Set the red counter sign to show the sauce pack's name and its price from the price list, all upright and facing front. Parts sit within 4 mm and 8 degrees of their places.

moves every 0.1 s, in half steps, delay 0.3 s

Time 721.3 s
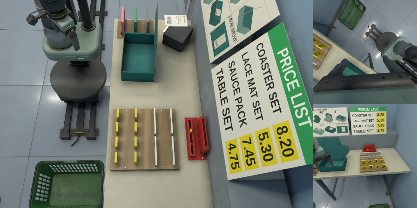C564 R423696411500600499430501571110e381663487

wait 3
Re499492502
hold
R500502500e499486504
Re498482506
Re498478506
Re498478506
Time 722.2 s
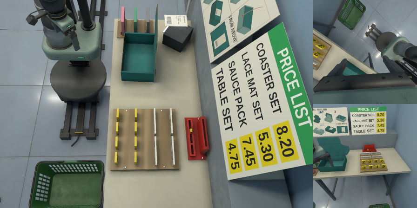C564 R423696411500600499430500571110e381662487

Re498474506
Re498472506
Re498470506
Re498466506
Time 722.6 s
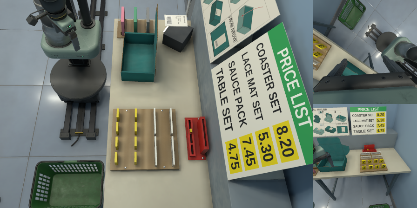C564 R423696411500600499430500571110e380657488

Re498464506
Re498464506
Re499462504
Re499460504
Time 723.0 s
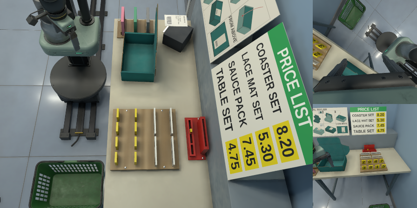C564 R423696411500600499430500571110e380651489

Re499460502
Re499460502
Re500460500
Re500460500
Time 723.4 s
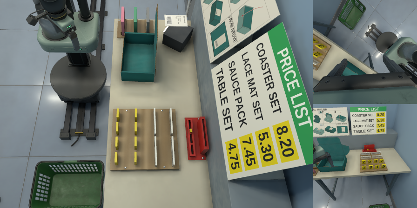C564 R423696411500600499430501571110e380642490

Re501460498
Re501460498
Re501460496
Re501460496
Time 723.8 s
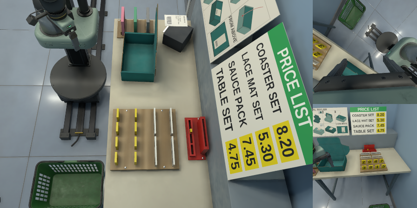C564 R423696411500600499430501571110e380633490

Re502460494
Re502460494
Re503460492
Re503460492
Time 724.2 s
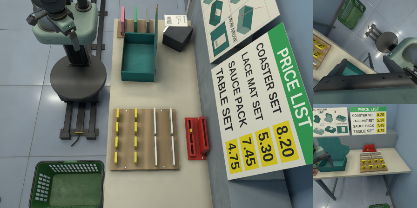C564 R423696411500600499430501571110e380625490

Re503460491
Re503460491
Re502460488
Re503460486
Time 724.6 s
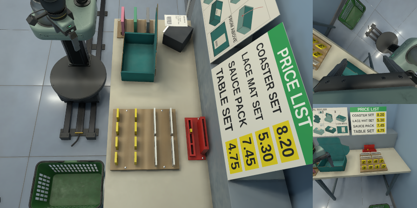C564 R423696411500600499430500571110e380616488

Re504460487
Re504460487
Re503462484
Re503464484
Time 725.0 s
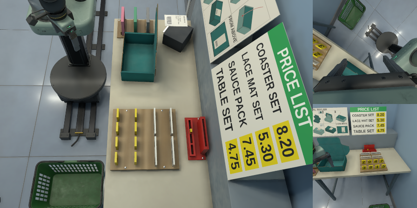C564 R423696411500600499430500571110e381607485

Re504470489
Re503476491
Re503480491
Re503480492
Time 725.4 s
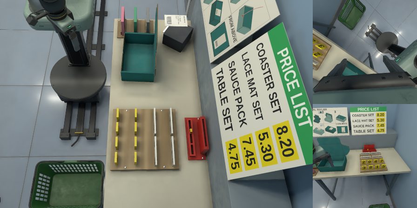C564 R423696411500600499430500571110e382598482

R500498500e503484492
R500498500e502486494
R500498500e502490494
Re499492496
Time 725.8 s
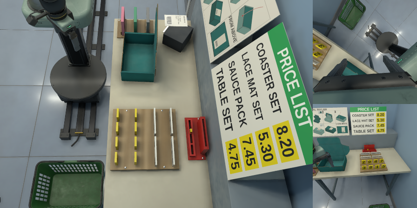C564 R423696411500600499430501571110e383594480

hold
hold
hold
B503500503
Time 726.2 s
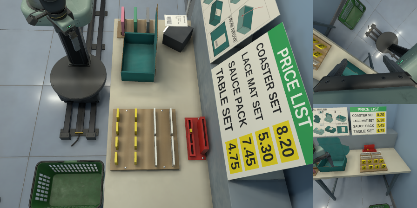C564 R423696411500600499430501571110e383591478

B511500514
B523500529
B535499542
B545498554
B552496563
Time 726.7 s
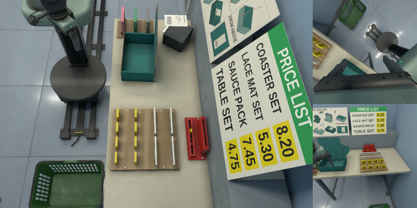C564 R425695410500600499429501570110e383591476

B556493569
B558490571
B556487570
B551485565
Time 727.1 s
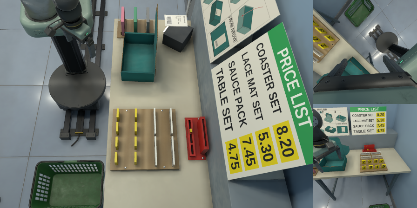C564 R440696400500600499419501558110e388591460

B544484557
B535485547
B525489534
B514494520
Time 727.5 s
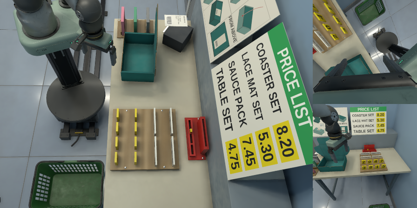C564 R457696390500600499408500540110e394591438

hold
hold
hold
hold
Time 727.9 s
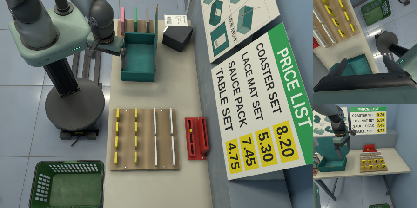C564 R465696387500600499404500529110e397591427

hold
hold
R494508479494496500460
R487518458487492502460
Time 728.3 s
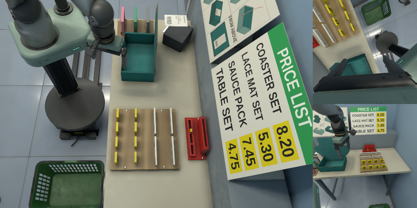C564 R464696387500600499404501529110e397591427

R480528434480488504460
R475532418473486504460
R473536409472484503461
R472536406471484505500
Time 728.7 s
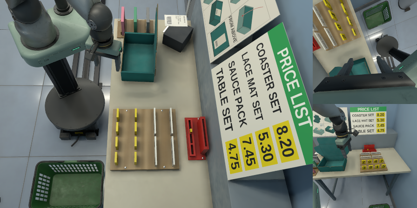C564 R463698380500600493403501525070e398591426

R473536405469484504500
R472536406469482504500
R473534411471482505500
R477530418472486503500
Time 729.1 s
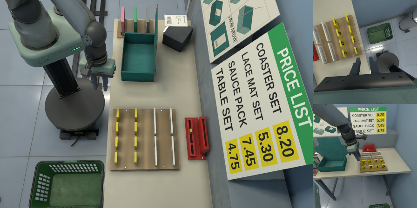C564 R457706360498596472401502513026e401593421

R483524437478488501500
R488514460487492502500
R494506481
hold
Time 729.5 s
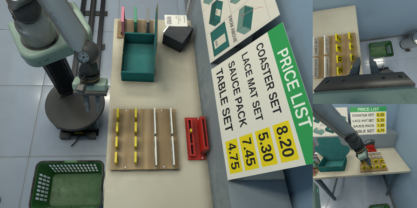C564 R451713342500588453400501501026e406596414

R501500498498500499500
hold
R500500500
hold
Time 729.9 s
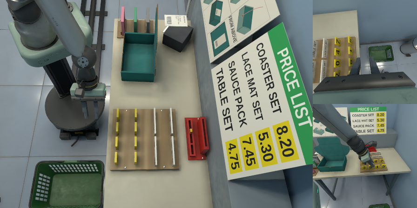C564 R450715338501586449400500498026e408597413

R503500499
R517508487
R534516473
R554526457
R568532447
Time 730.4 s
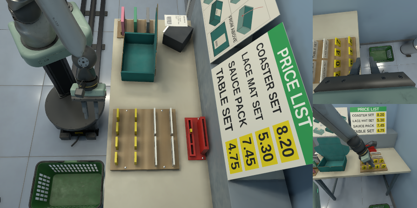C564 R451715338501586449400500498026e409597413

R575538441
R576538441
R576536441500500500500
R577536439
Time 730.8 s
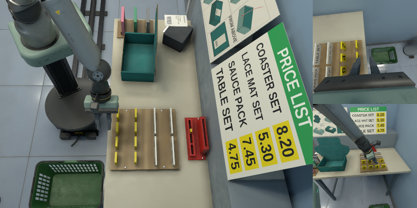C564 R464721328501586449400500498026e418604404

R575534441501498498500
R568532447501498498500
R552524458
R534516473500500500500
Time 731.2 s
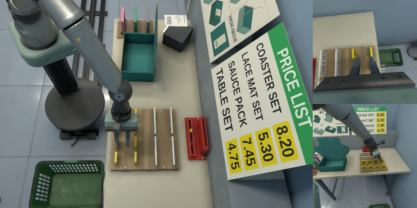C564 R480729315500586450400500499026e428617391

R516506489
hold
hold
hold
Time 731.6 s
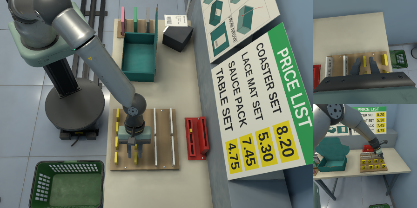C564 R490734307500587450400500498026e434629383

hold
R501512498
R501526498
R502536501
R501536503
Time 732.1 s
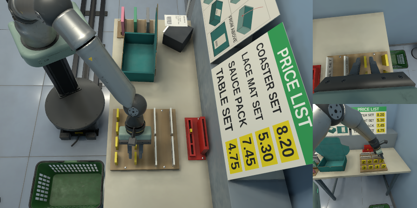C564 R490734307501587450400500498026e434629383

R500530500
R498522499
R498512499
R499504502
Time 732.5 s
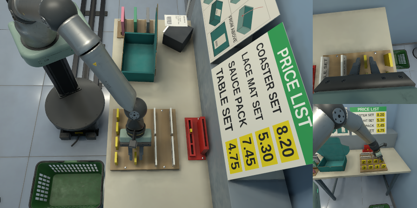C564 R491742307501587450400500498026e437633382

hold
R500500500500500500474
R500500500
hold
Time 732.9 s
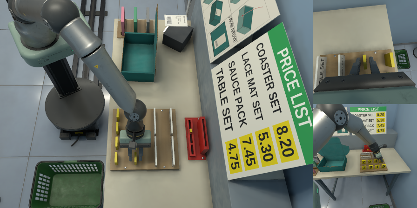C564 R490744307501587450400500498026e438635382

hold
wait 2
R500478500
R504454501
R517436512
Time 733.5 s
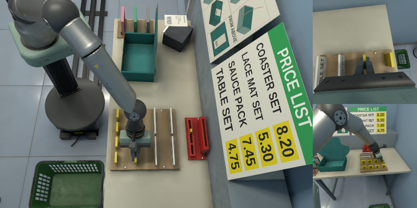C564 R490744307501587450400500498007e438635382

R537432523
R563450540
R580476552
R588494559
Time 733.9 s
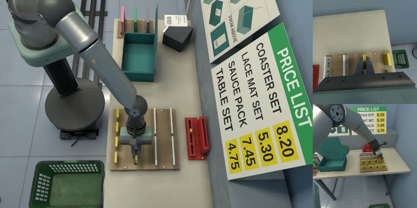C564 R492735308501587450400500498007e436630383

R588500559
R589500557
R589500557
R588500559
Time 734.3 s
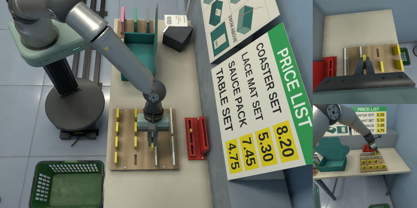C564 R508728318501587450400500498007e442631389

R588502559
R587504556
R584510553
R568524544
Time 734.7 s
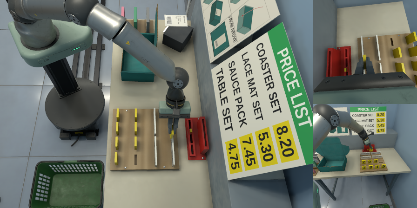C564 R528728331501587450400500498007e452640394

R547536530
R524540516
R508538507
R500522500
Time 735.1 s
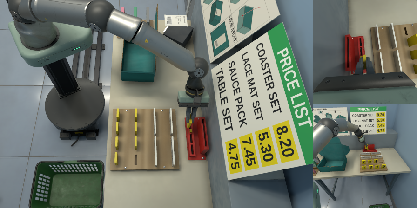C564 R545731343500587450400500498007e463654401

hold
hold
hold
hold
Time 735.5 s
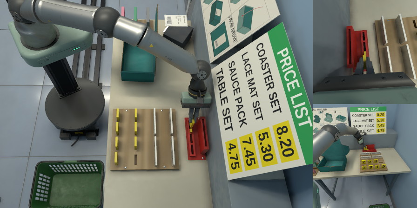C564 R548738345501587450400500498007e466661402

R500502500
R500506500
R500510500
R498510499
R498510499
R500510500
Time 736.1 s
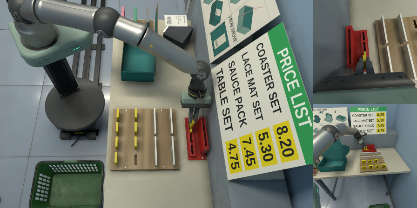C564 R548739345501587450400500498007e466661402

R500510500
R500510500
R500510500
R500510500
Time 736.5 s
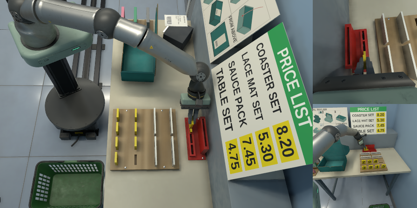C564 R548741345501587450400500498007e466662402

R500506500
hold
R500500500
hold
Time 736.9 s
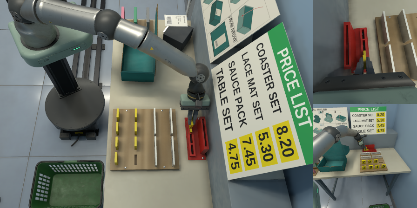C564 R548743345501587450400500498007e466663402

hold
R500500500500500500513
hold
hold
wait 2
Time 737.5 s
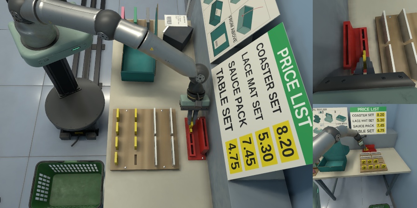C564 R548744345501587450400500498019e466664402

hold
R500476500
R494450498500500500506
R466442487
R435452474
R411470464
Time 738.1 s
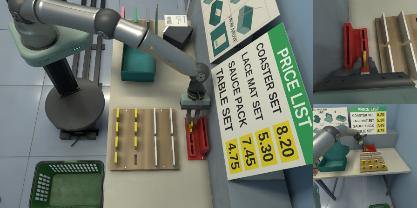C564 R548740345501587450400500498023e466662402

R401490463
R397504461
R398506460
R398506460
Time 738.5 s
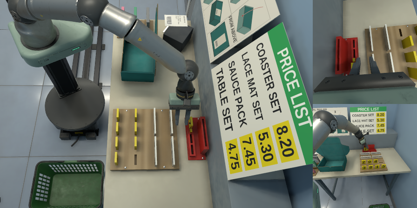C564 R533732339501586450400500498026e458644399

R399504462
R399504462
R406506465
R427504472
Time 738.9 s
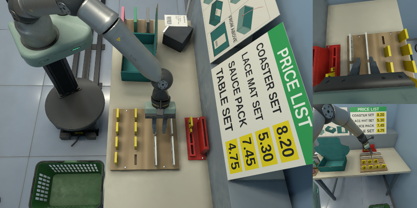C564 R510733330501587450400500498026e446631395

R453502482
R478500491
hold
hold
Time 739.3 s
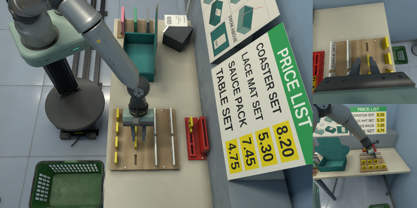C564 R492734323501587450400500498026e437623393

hold
hold
R500514500
R500528500
R500536500
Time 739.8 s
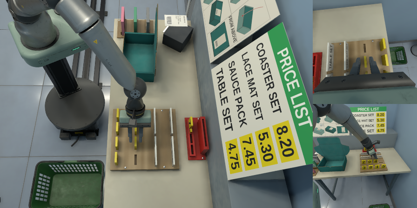C564 R490734322501587450400500498026e436622392

R500536500
R500532500
R500524500
R500512500
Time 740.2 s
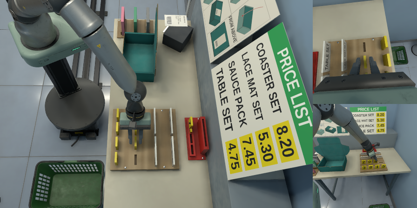C564 R490740322501587450400500498026e438625392

hold
hold
R500500500500500500474
hold
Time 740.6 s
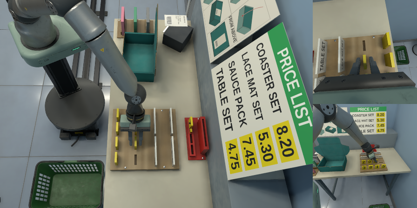C564 R490744322501587450400500498026e441628391

hold
hold
hold
hold
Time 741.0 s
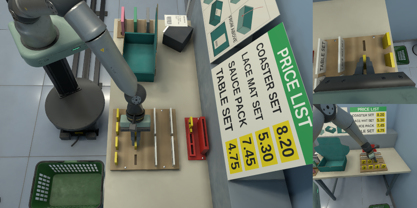C564 R490744322501587450400500498007e441628391

R500478500
R504454501
R522436503
R545432504
R573452508501500498500
R596476511
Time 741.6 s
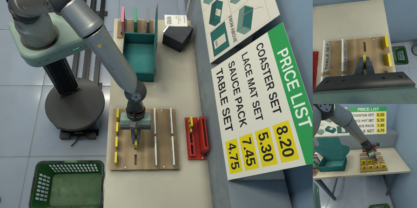C564 R491737322501587450400500498007e439625392

R608492513499500497500
R608498513
R606500512499500497500
R606502512
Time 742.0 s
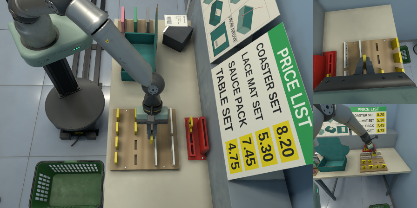C564 R508729324502587450400501498007e440627392

R606504512499500497500
R600508510499500496500
R582522508
R559534505
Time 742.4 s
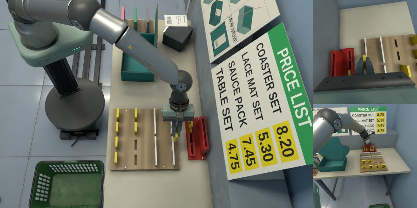C564 R532729327502587450400502499007e452642392

R533540503
R511536499
R503520499
hold
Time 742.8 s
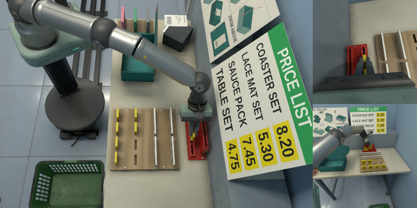C564 R547735329503587451400503499007e463666395

hold
hold
hold
hold
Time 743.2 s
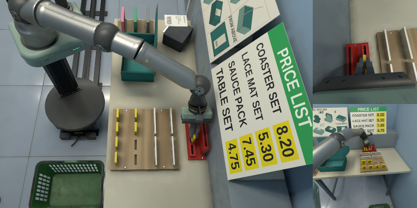C564 R548738329504587450400504499007e465672395

R498504499
R498510499
R500512500
R499510502
R500508500
R500508500
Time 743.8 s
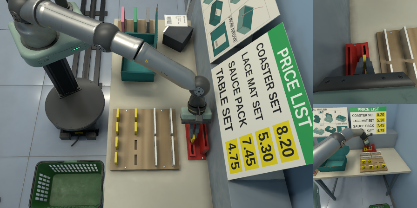C564 R548740329504587450400503499007e465672395

R500512500
R500510500
R500508500
R500508500
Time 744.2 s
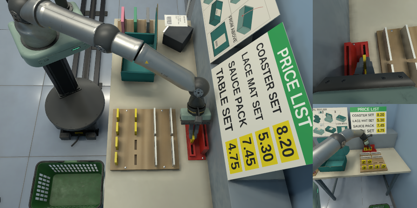C564 R548742329504587450400504499007e465673395

R500506500
hold
hold
R500500500500500500513
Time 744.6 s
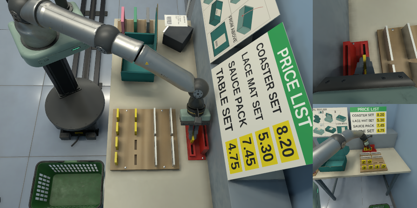C564 R548744329504587450400504498007e465674395

hold
hold
hold
hold
hold
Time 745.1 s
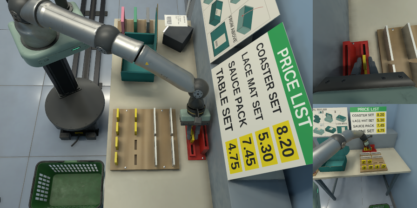C564 R548744329504587450400504498020e465674395

hold
R500478500
R496456499500500500506
R471444492
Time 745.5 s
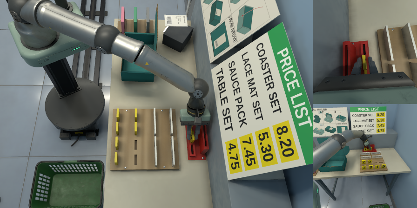C564 R548744329504587450400504499020e465674395

R442448483
R420464475497500501500
R406488473
R400500471497500501500
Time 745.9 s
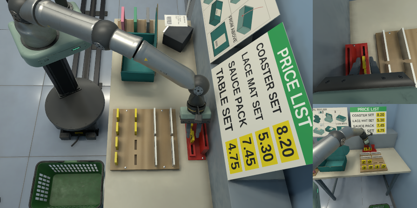C564 R545736328504586450400504499026e463665394

R398502470497500501500
R400504471499500504500
R400504471499500504500
R400504471497500501500
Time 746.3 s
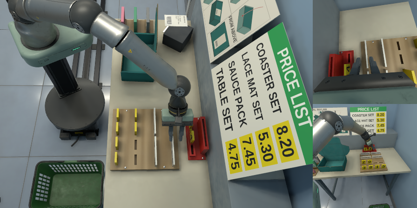C564 R526732322504585448400503498026e452642391

R402504472497500501500
R401504469
R403504470497500501500
R406504473
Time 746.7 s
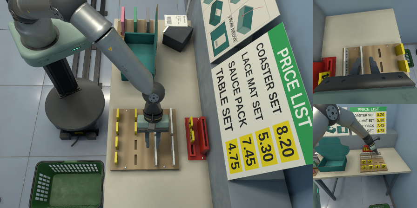C564 R504733316503584446400502498026e442630390

R413504475499502502500
R431502479499502504500
R456502487
R481500494
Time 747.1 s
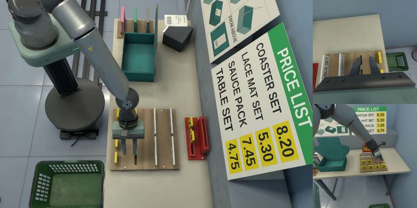C564 R482733310502583445400501498026e434623389

R492500497500500500500
hold
hold
hold
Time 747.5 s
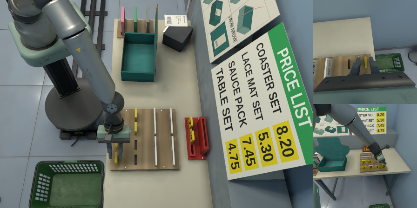C564 R472734306501583444400500498026e431621389

R500514500
R500528500
R501536498
R500536500
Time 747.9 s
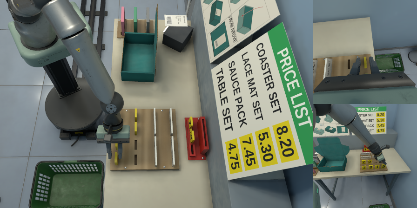C564 R472734306501583444400500498026e431621389

R502532501
R502524501
R500512500
hold
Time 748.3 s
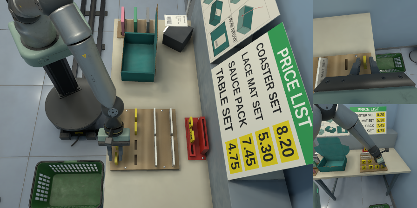C564 R472742306501583444400500498026e435625388

hold
R500500500500500500474
hold
hold
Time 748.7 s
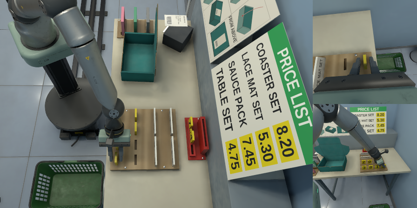C564 R472744306501583444400500498026e437627388

hold
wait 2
R500478500
R502454501
R510430501
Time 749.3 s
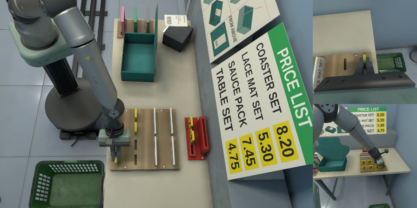C564 R472744306501583444400500498007e437627388

R522422503
R554438508501500498500
R585464511499500496500
R601488513499500496500
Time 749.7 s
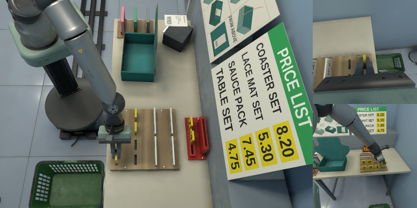C564 R474733306501583444400500498007e432622388

R604500516499500496500
R604504516499500496500
R605506514499500496500
R605506514500500494500
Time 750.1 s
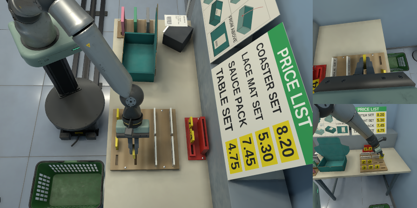C564 R492726309503583444400503498007e433623389

R605506514
R604504516499498496500
R602504515499498496500
R602508515500500494500
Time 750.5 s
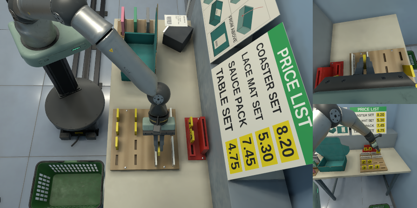C564 R515727312506583445400506499007e443634388

R597516511500500494500
R579528509
R555536506
R528538503497500497500
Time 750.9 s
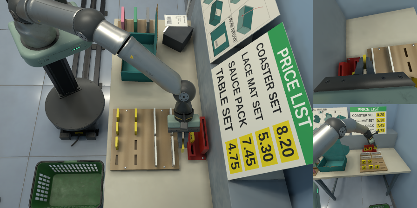C564 R538729316509583445400509498007e455651389

R510536501
R501520498
hold
hold
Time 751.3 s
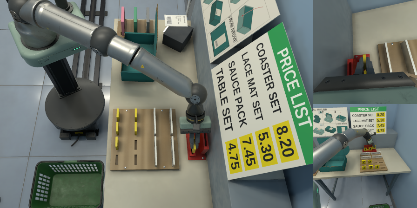C564 R547737317510583444401511498007e463672391

hold
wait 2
R500504500
R499510502
R499512502
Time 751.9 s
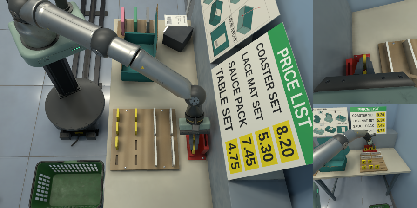C564 R547738317510582444401511498007e463674391

R500508500
R501508498
R500510500
R500510500
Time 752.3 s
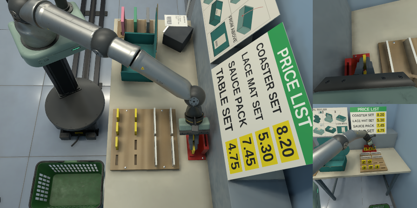C564 R547740317510582444401511498007e463674391

R502508501
R502508501
R500508500
hold
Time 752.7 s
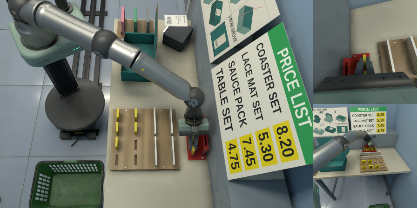C564 R547742317510582444401511498007e463676391

hold
hold
R500500500500500500513
hold
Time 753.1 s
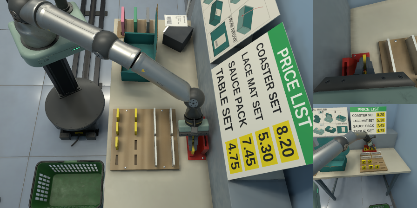C564 R548744317510582444401511498007e463677391

hold
hold
hold
hold
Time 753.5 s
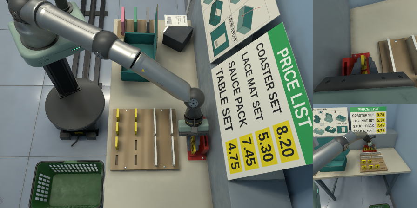C564 R548744317510582444401511498020e463677391

R500476500
R499454504502500501506
R485446525506500502500
R467454550511500504500
R451468572518498508500
R441492588524498510500
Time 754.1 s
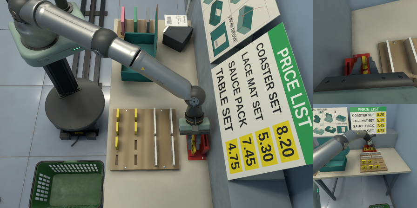C564 R547738317510583445401511498026e463673391

R439508594526500511500
R441508590524500510500
R454508569520498509500
R470506545515500507500
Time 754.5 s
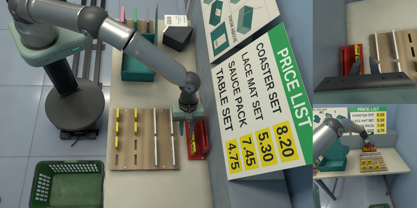C564 R538732332507589455400506498026e456649393

R485504525
hold
hold
hold
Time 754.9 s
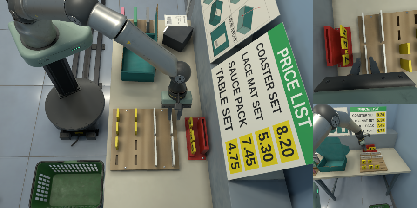C564 R528734347501595468400501498026e451638393

hold
hold
R500518500
R500536500
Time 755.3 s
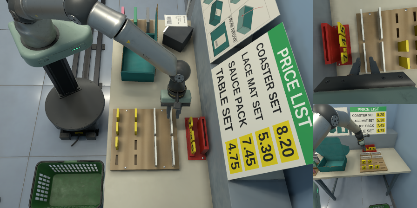C564 R527734348501595469400500498026e450638394

R500544500
R500544500
R500540500
R502530501
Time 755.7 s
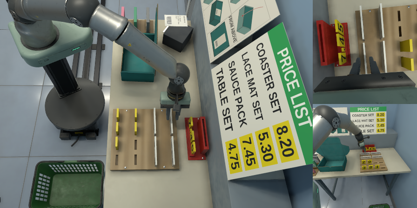C564 R527739348500595469400500498026e451640393

R500516500
R500504500
hold
R500500500500500500474
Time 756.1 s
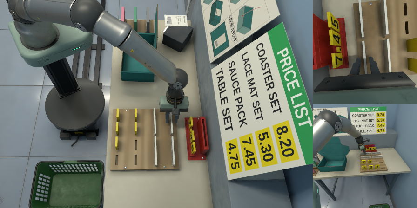C564 R527746348500595469400500498026e454644392

hold
hold
hold
hold
hold
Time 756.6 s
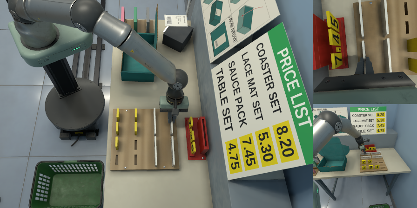C564 R527747348501595469400500498005e454644392

R500480500
R500456500
R505432497
R513422494501500498500
R528428486501500490500
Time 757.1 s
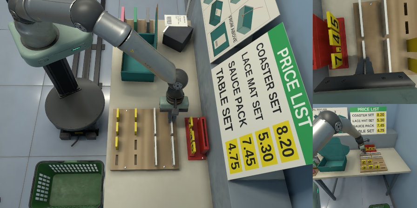C564 R527745348501595469400500498005e453643393

R544442475500500481500
R562466466501500473500
R572488461500500468500
R579498459501500466500
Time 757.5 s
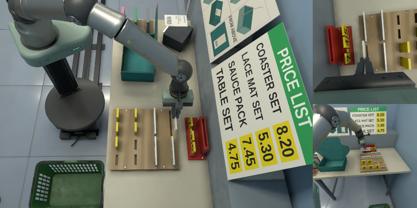C564 R530730346504595469400503498005e450638393

R577502458501500466500
R559504467499500470500
R543506478499500477500
R527512488
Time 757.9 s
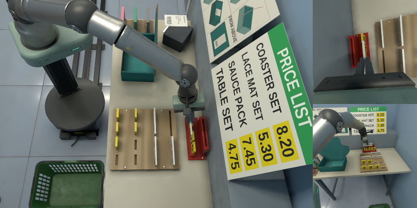C564 R545725338524592470403525499005e451644389

R516518491499498496500
R508514496
hold
hold
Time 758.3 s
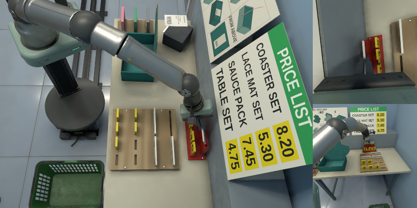C564 R555726333539587470408540499005e453652386

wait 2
R500502500
R500506500
R500510500
R502510501
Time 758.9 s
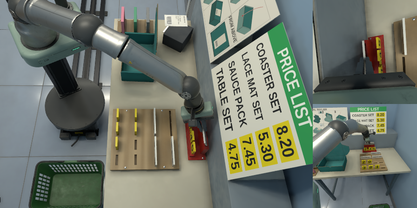C564 R556728332539587470409541498005e453653386

R502506501
R502504501
R502504501
hold
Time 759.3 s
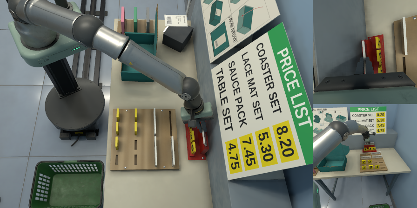C564 R556730332539587470409541498005e454654386

hold
hold
R500500500500500500510
R500500500500500500506
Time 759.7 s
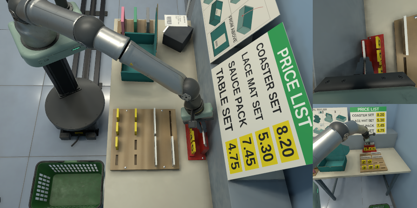C564 R557731332539587470409541498005e454655386

hold
hold
R502500501501500498503
R506498500501500492500
R511498499500500487500
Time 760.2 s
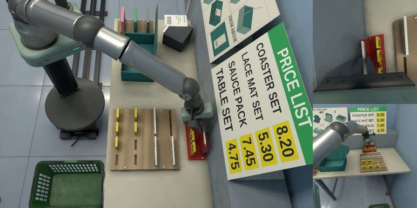C564 R557731332539587470409541498011e454655386

R511498499500500487500
R508500501500500487500
R506500500499500489500
R504500499500500494500
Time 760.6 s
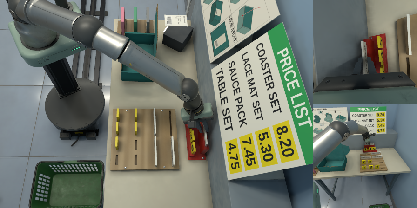C564 R558730332544585470411545498014e453654385

hold
R500500500501500498500
hold
hold
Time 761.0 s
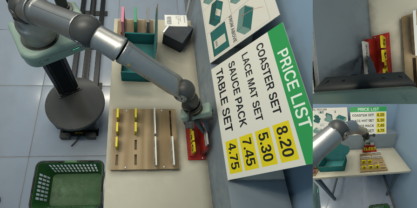C564 R560730332550581470414552498014e452653384

R500480500
R496462501
R473458499499502504500
R446468499497502509540
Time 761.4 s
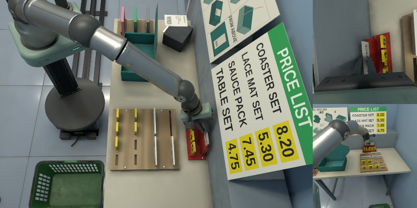C564 R560730332551581470415553498014e452652384

R423472496494502513540
R407476494492504516540
R406478496492504518528
R413480496492504518500
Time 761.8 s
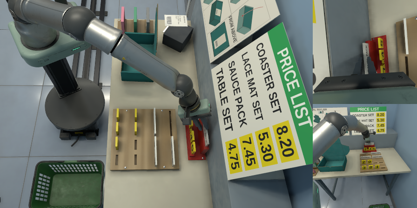C564 R554723332548582469413550498022e448643385

R434486497493504515500
R458492499496502511500
R481498500
hold
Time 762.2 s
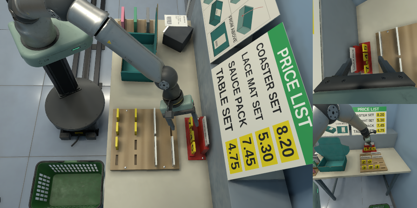C564 R534717331537585462408539498080e439628390

R500500500
hold
hold
hold
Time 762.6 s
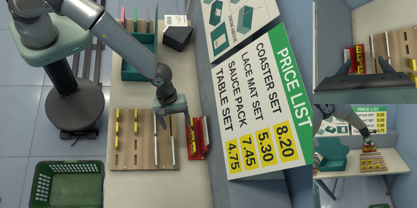C564 R528716331532586460406534498080e438625391

hold
hold
hold
hold
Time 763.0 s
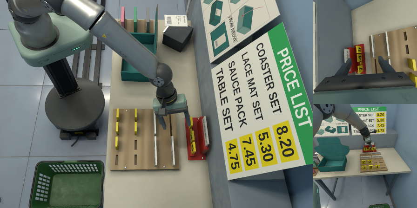C564 R528716331532586460406534498080e438625391

hold
hold
hold
hold
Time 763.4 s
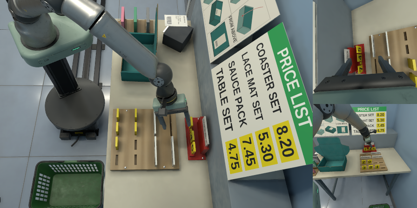C564 R528716331532586460406534498080e438625391

done
